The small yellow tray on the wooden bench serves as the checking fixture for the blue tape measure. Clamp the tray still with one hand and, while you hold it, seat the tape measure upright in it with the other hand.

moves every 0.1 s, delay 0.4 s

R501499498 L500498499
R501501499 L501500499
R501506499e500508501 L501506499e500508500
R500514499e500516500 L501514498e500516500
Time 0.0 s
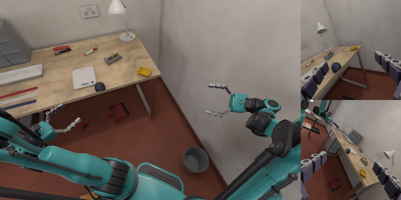C555 R568632346404507526521457588116e580565269 L401648337558507581581507442116e413566274

R500522498e500524501 L500523498e499525500
R500529498e502529502 L500529498e496530501
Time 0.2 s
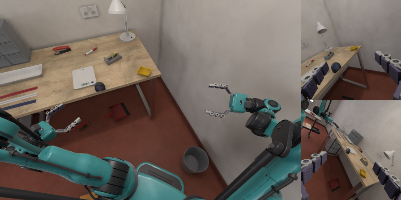C555 R568632346404507526521457588116e580565269 L401648337558507581581507442116e413566274

R501531498e503530503 L500531499e495532502
R501529499e502529503 L501528499e497529501
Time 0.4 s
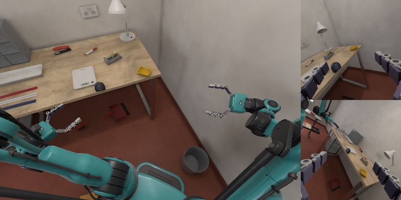C555 R568632346404507526521457588116e580565269 L401648337558507581581507442116e413566275

R501525499e501527501 L501525499e499526501
R500525499e501526501 L501524498e500526500
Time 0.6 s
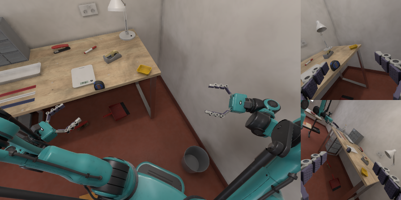C555 R568632346404507526521457588116e580563269 L401649337558507581581507442116e413565275

R500524498e500526500 L500523498e500526500
R500526499e500528501 L500526499e500527500
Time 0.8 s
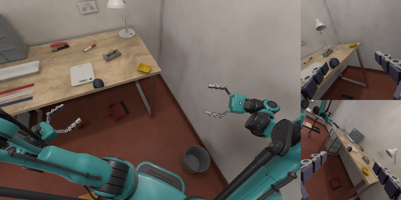C555 R568633346404507526521457588116e580564269 L401650337558507581581507442116e412565275

R501525499e500527500 L500525499e500527501
R501523499e500526500 L501524499e501526500
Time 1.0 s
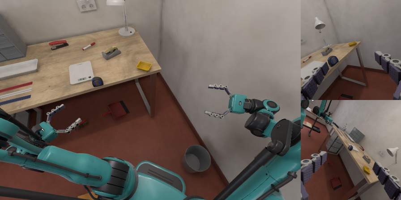C555 R568633346404507526521457588116e581564270 L401650337558507581581507442116e412566275

R501519498e498524497 L501518499e506522499
R500511498e498517497 L501511498e506514499
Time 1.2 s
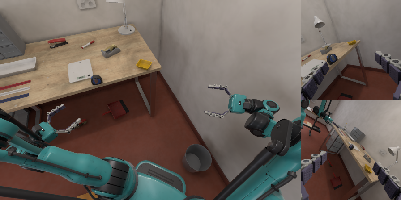C555 R568633346404507526521457588116e581565270 L401650337558507581581507442116e412567275

hold
hold
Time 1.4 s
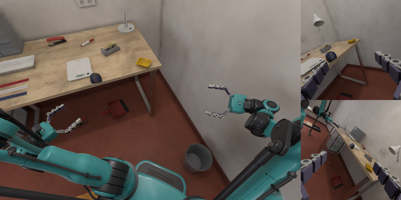C555 R568633346404507526521457588116e581565270 L401650337558507581581507442116e412567275

L500499499
R501500499
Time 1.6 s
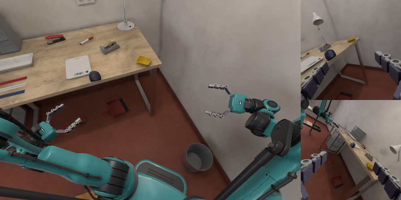C555 R568632346404507526521457588116e580564269 L401649337558507581581507442116e412565275

hold
hold
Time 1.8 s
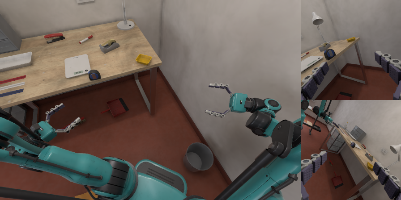C555 R568631346404507526521457588116e580564269 L401648337558507581581507442116e414565274

R498499501499500499500 L501498503499499501500
R493500505497500496500 L501496509497497502493
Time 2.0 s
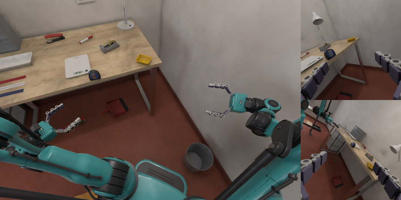C555 R568631346404507526521457588116e580564269 L401648337558507581581507442116e413565274

R485502513493500490500 L503493521493492504500
R476504521490500484500 L505490535488487506500
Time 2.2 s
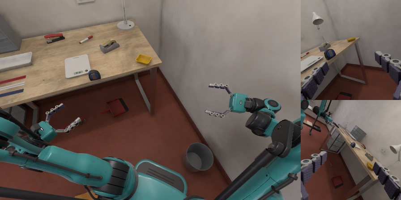C555 R568632346404507526521457588116e580564269 L401648337558507581581507442116e413566274

R467506530487500477500 L507488549483482508500
R459508537486500471500 L507487560479479509500
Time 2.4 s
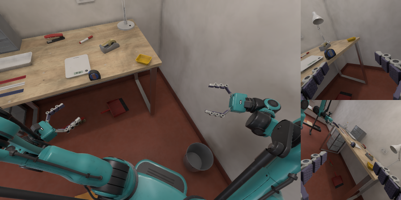C555 R567632347404508526521458588116e580564269 L401648338557508581581507442116e414565275

R455509542487499466500 L507488566477476508500
R454509544489499464500 L507490568475475507500
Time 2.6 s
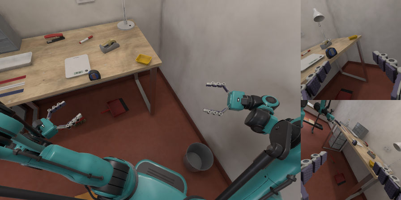C555 R565632349404515525518461590116e578563268 L401647342553513583584506446109e417563275

R454509544493498462500 L507492568475474506500
R455509544497498462500 L507493568475474505500
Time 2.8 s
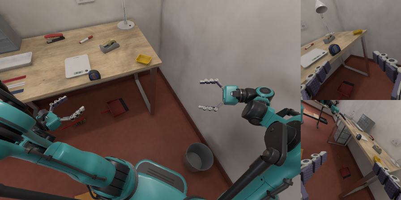C555 R560633353406526524514465592116e573561267 L402646348547521586587505451109e428557276

R455509544500496461500 L506496568476474503500
R455509544503495461500 L506500569476474502500
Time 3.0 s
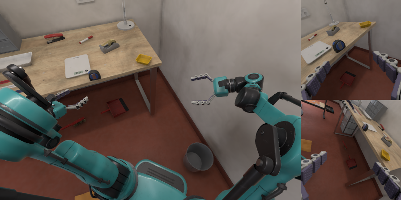C555 R550636363415550518505472596116e566559266 L403644363531539587594502465109e442552275

R456509545506494461500 L505505566477475500500
R457509546509492462500 L505509560479477499500
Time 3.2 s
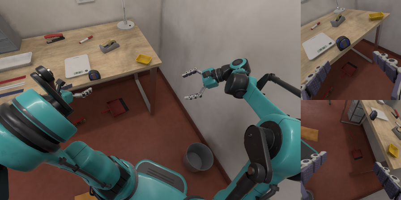C555 R542638370428568514497477597116e560558267 L404643375517554582598501479109e454549272

R458509546512490463500 L503510547484481498500
R458508545514488464500 L503508532489486498500
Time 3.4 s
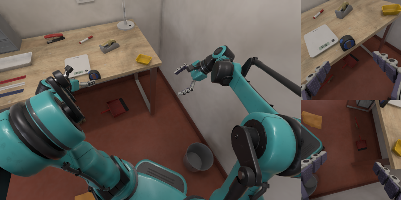C555 R535640378445583512489479597116e555558269 L405643387505566575600500494109e459548271

R458508545517487464500 L501505517494492499500
R459508545518486465500 L501501506
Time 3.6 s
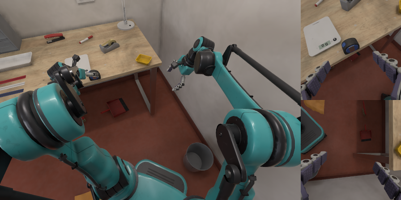C555 R527642386465593512480480596116e549560272 L406645398495576564600500508109e458549275

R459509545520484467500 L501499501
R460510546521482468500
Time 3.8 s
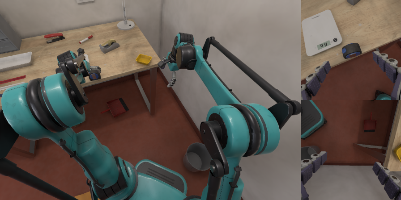C555 R520644394485597517469479593116e543563277 L407647406489583555598500519109e455551283

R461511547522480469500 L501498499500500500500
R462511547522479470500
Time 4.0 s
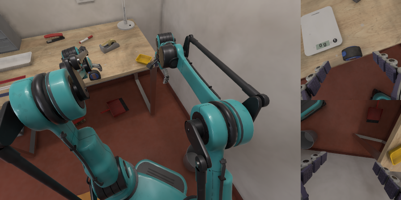C555 R513645402504597525457479588116e537566281 L407648409487585552597500524109e454552287

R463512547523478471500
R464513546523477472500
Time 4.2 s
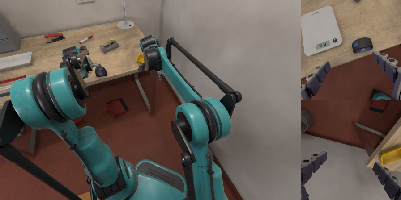C555 R508647408516593534448479583116e530571285 L407648410487585552597500524109e454552288

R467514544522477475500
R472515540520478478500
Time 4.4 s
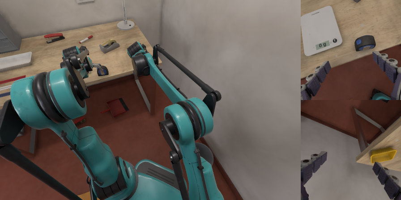C555 R500649418530581551432481571116e523576288 L407648410487585552597500524109e455552288

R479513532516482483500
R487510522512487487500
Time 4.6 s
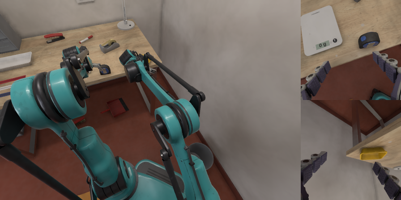C555 R493652427535568565420485559116e518582291 L407648410487585551597500524109e455552288

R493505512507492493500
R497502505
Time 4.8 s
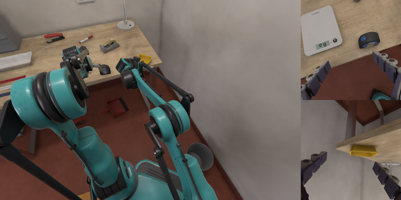C555 R488654434534554577411491546116e514588294 L407648410487585551597500524109e455552288

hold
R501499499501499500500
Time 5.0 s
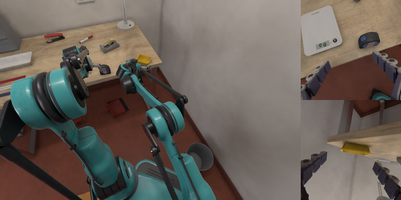C555 R484657440531543585407497535116e511594297 L407648409487585551597500524109e455552288

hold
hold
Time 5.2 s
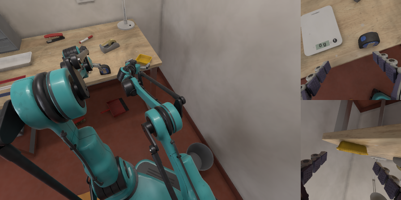C555 R482658442529538588405500531116e511597298 L407648409487585551597500524109e455552288

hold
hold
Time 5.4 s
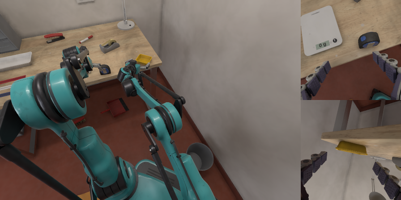C555 R482658443528538588405500531116e511597298 L407648410487585552597500524109e455552288

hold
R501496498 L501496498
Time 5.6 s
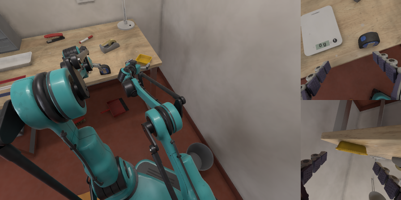C555 R482658442528537588405500530116e511597298 L407648410487585552597500524109e455552288

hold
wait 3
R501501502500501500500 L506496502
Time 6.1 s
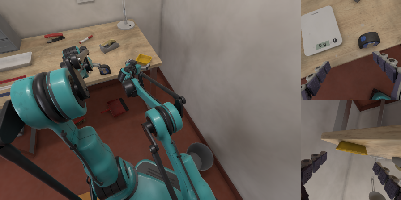C555 R482658442528537589405500530116e511597298 L407648409487585551597500524109e455552288

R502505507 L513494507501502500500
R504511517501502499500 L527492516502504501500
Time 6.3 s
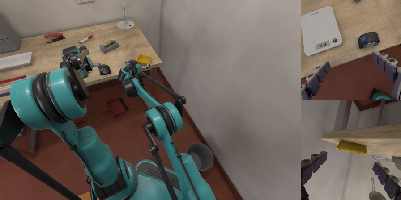C555 R483658442528537589405500530116e511597298 L407648409487585552597500524109e455552288

R507515525 L536493524502506501500
R508515527 L536507532502507501500
R508512524501501500500 L526522535502506500500
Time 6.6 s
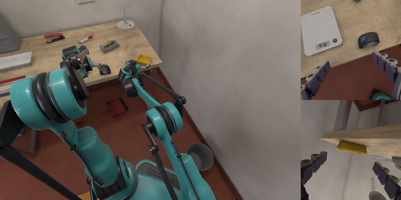C555 R483658442528537588405500530116e511597298 L408648410487585552597500524109e455552288

R506508518 L513531531502504500500
R505505512501500500500 L504529523
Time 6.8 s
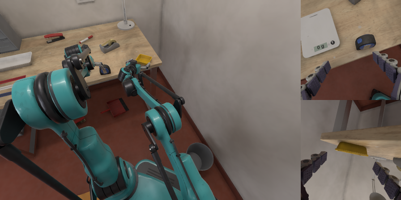C555 R483660445529537588405500531116e511601300 L411647412488584552597500522109e456552289

R503501506 L500522514
R502498501501500500475 L500514508500501500460
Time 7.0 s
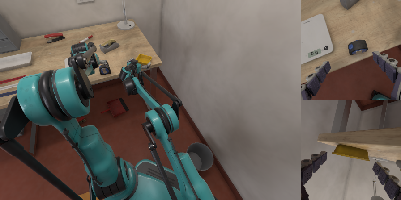C555 R484663450530537588405500532116e510608303 L418647417489584554598501518109e456553291

R501498500500500500500 L500507504500500500460
L500503501500500500460
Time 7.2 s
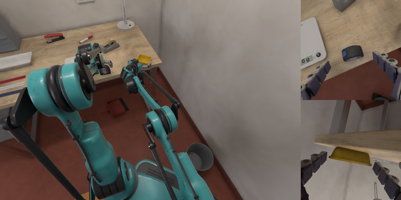C555 R485665454531536588406500533116e510614305 L421653423491583555599501516109e455555297

hold
L500498499500500500460
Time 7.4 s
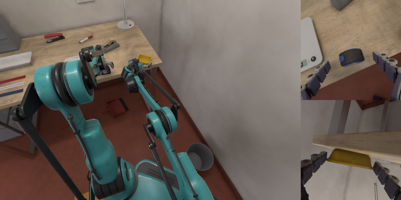C555 R486666455531536588406500533116e511616305 L421657426491583555599500515109e454558301

L500498499500500500460
L500498499500500500490
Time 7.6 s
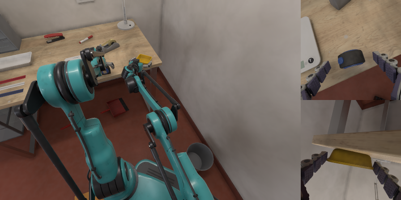C555 R486666456531536588406500533108e511616306 L421659428491583555599500515109e453559304

R500499499500500500490 L500498499500500500490
L501498499500500500490
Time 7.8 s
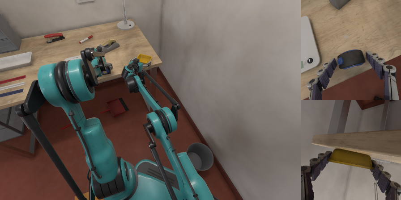C555 R486666456530536588405500533099e511617306 L421660428491583555599500515083e453559304

hold
hold
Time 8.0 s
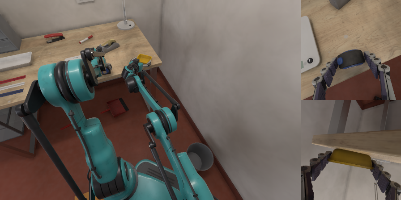C555 R486666456530536588405500533098e511617306 L421660428491583555599500515071e453559304

hold
hold
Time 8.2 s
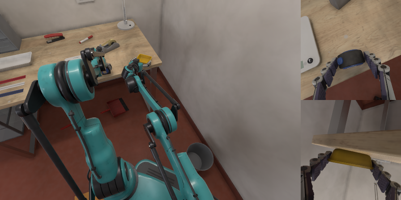C555 R486666456530536588405500533098e511617306 L421660428491583555599500515071e453559304

L500492499
L500483499500501500500
L500466499501503500500
L503452501501506500500
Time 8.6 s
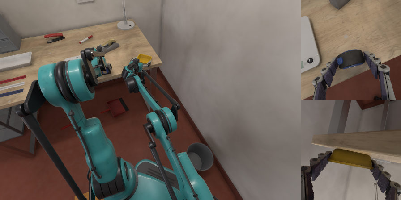C555 R486666456531536588405500533098e511617306 L421660428491583555599500515071e453559304

L512443510501509500500
L524444523501511500500
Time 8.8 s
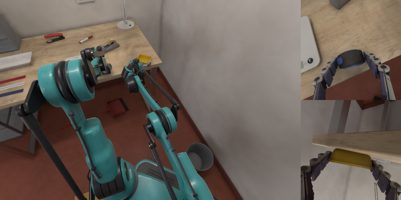C555 R486666456531536588405500533098e511617306 L421660428491583555599500515071e453559304

L538460537501513500500
L549478546501514500500
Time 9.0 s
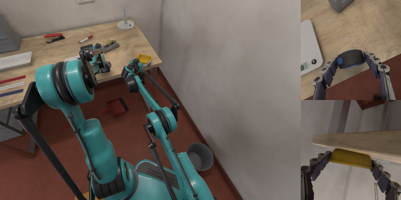C555 R486666456531536588405500533098e511617306 L421655428492583555599500514071e454558302

L557494547501515500500
L563501543501516500500
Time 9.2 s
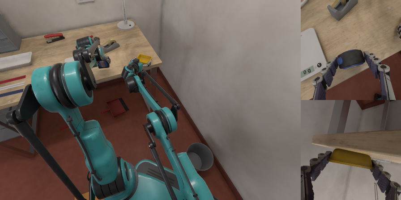C555 R486666456531536588405500533098e511617306 L422646429495583555600500509071e455556299

L568505534501516500500
L572508526501515499500
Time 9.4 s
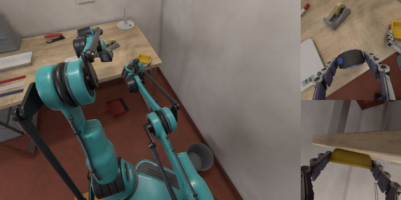C555 R486666456530536588405500533098e511617306 L429637437500583555600500499071e455557300

L574511519501514499500
L575513514501513499500
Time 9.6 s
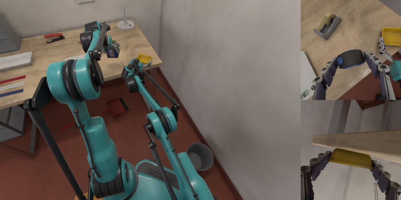C555 R486666456530536588405500533098e511617306 L437637444504583555600500493071e456560306

L570512509501511499500
L562511505500508500500
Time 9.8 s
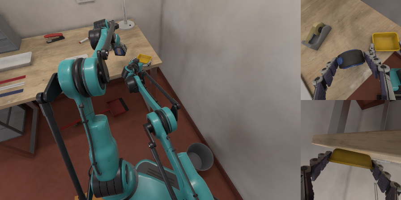C555 R486666456530536588405500533098e511616306 L451638452510583555598500481071e458563312

L546508502500505500500
L531505500
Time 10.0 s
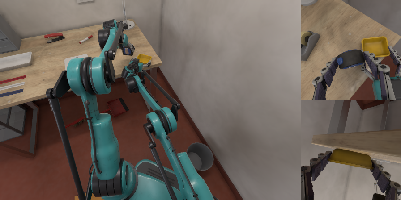C555 R486666456530536588405500533098e511616306 L464640455515583554596500473071e461565315

L516501499
hold
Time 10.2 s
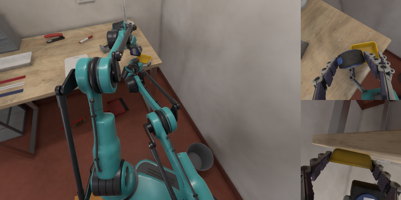C555 R486666456530536588405500533098e511616306 L476643457519583553594500467071e464567318

L502498499
hold
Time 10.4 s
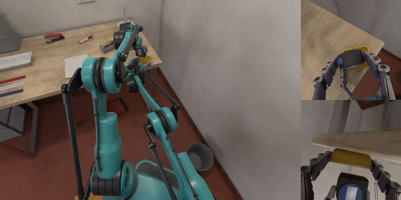C555 R486666456530536588405500533098e510617306 L484645458520583552593500464071e467569320

hold
L501502500
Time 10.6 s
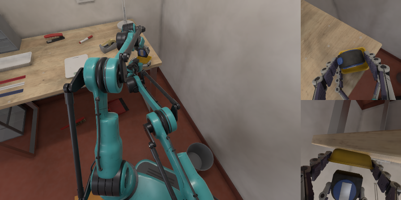C555 R486666456530536588405500533098e510617306 L486646458520583552593500464071e468569320

L502508502
L503518504500501500500
L503524505
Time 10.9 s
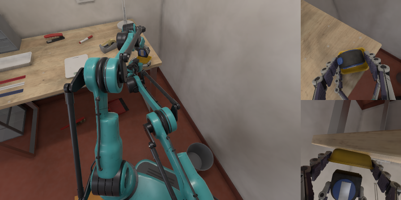C555 R486666456530536588405500533098e511617306 L487646458520583552593500464071e468569320

L502525503
L501520501
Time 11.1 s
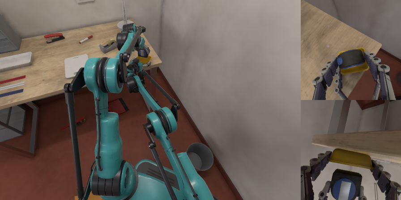C555 R486666456530536588405500533098e511617306 L487646458520583552593500464071e468569320

L501514499
L501509499
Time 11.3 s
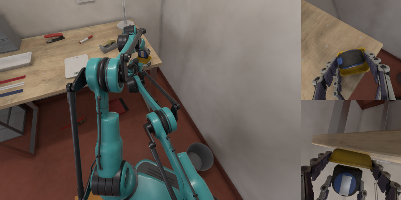C555 R486666456530536588405500533098e510617306 L487650459521583552593500463071e469570322

L500504499
hold
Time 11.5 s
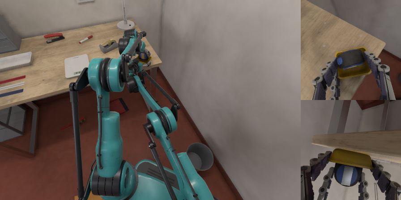C555 R486666456530536588405500533098e510617306 L487655460521583552593500463071e469572324

L500499498
hold
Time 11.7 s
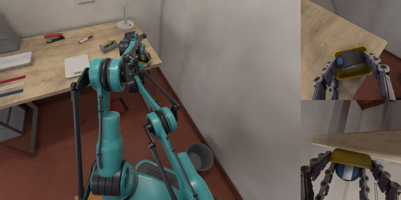C555 R486666456530536588405500533098e510617306 L487657460521583552593500463071e469573325

hold
L500499499500500500515
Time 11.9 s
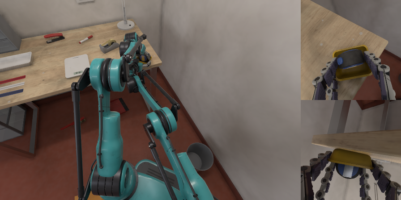C555 R486666456530536588405500533098e510617306 L487659460521583552593500463071e469574326

hold
hold
L501498499
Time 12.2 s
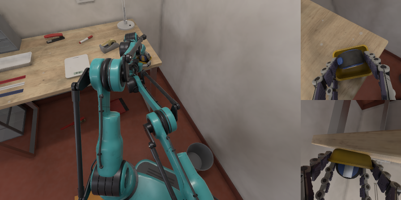C555 R486666456530536588405500533098e510617306 L487659460521583552593500463071e469574326

L501497498
L499492495
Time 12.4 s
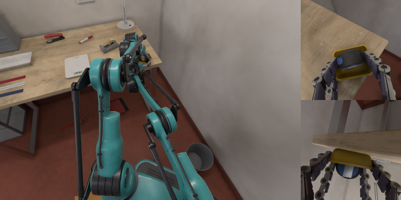C555 R486666456530536588405500533098e510617306 L487659460521583552593500463078e469574326

R501499499500500500517 L497483490
L493467480
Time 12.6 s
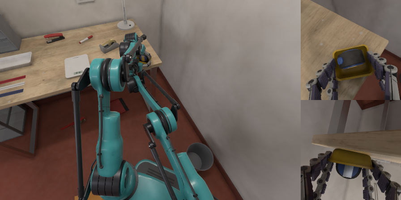C555 R486666456530536588405500533098e510617306 L487659460521583552593500463086e469574326

L489453472
L487443466
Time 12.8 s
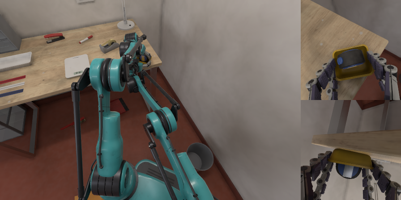C555 R486666456530536588405500533098e510617306 L487659460521583552593500463086e469574326

R500496496 L487442465
R498494491 L490453472
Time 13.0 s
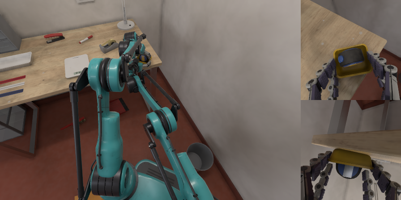C555 R486666456530536588405500533099e510617306 L487656458521583552593500463086e469573324

R495491483 L493467480
R489485468 L496482490
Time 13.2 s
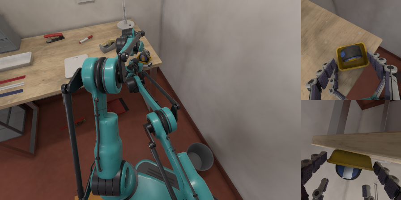C555 R486666456531536588405500533115e511617306 L485648453521583552593500463086e468568319

R484478453 L499491495
R481473443
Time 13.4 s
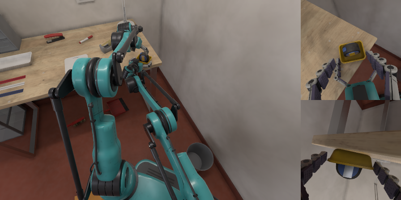C555 R486666456531536588405500533115e511617306 L483640449521583552593500463086e467562311

R481471442
R486476453
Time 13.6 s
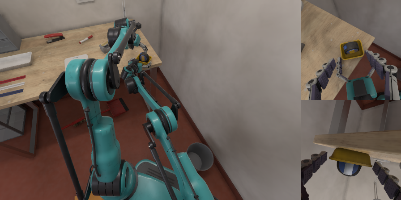C555 R485665453530536588405500532115e510613305 L481633444521583552593500463086e466559307

R490483467
R495490483
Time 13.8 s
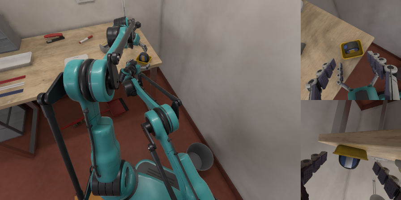C555 R482661444530536588405500532115e509605301 L481632444521583552593500463086e466559305

hold
R500497497
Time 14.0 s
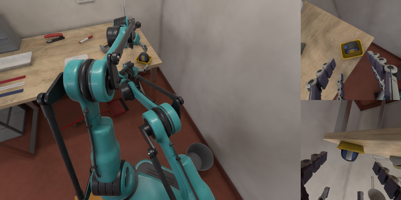C555 R479657437530536588405500532115e509595296 L481632444521583552593500463086e466559305

hold
hold
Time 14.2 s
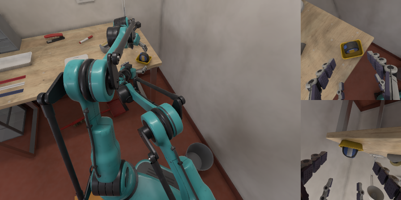C555 R477654429530536588405500532115e508589292 L481632444521583552593500463086e466559306

hold
hold
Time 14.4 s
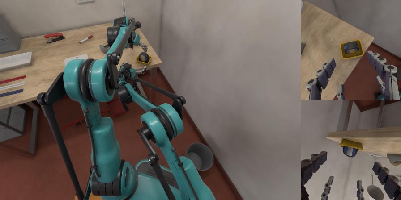C555 R477653429530536588405500532115e508588291 L481632444521583552593500463086e466559306

hold
hold
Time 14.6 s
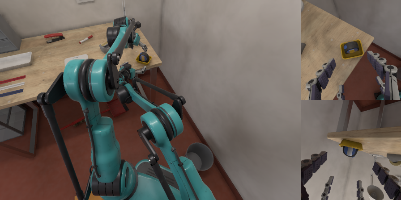C555 R477653428530536588405500533115e508588291 L481632444521583552593500463086e466559306

hold
hold
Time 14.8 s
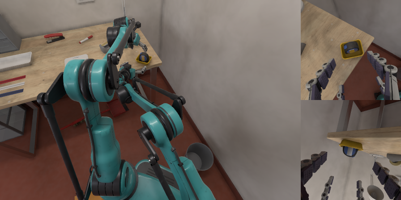C555 R477653428530536588405500533115e508588291 L481632444521583552593500463086e466559306

hold
hold
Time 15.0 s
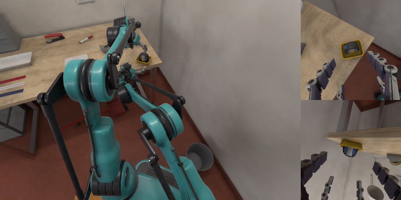C555 R477653428530536588405500533115e508588291 L481632444521583552593500463086e466559306

hold
hold
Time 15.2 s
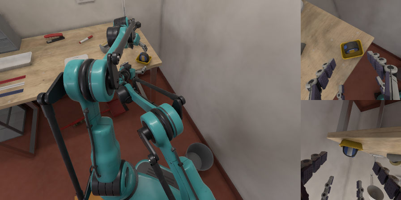C555 R477653428530536588405500533115e508588291 L481632444521583552593500463086e466559306

done
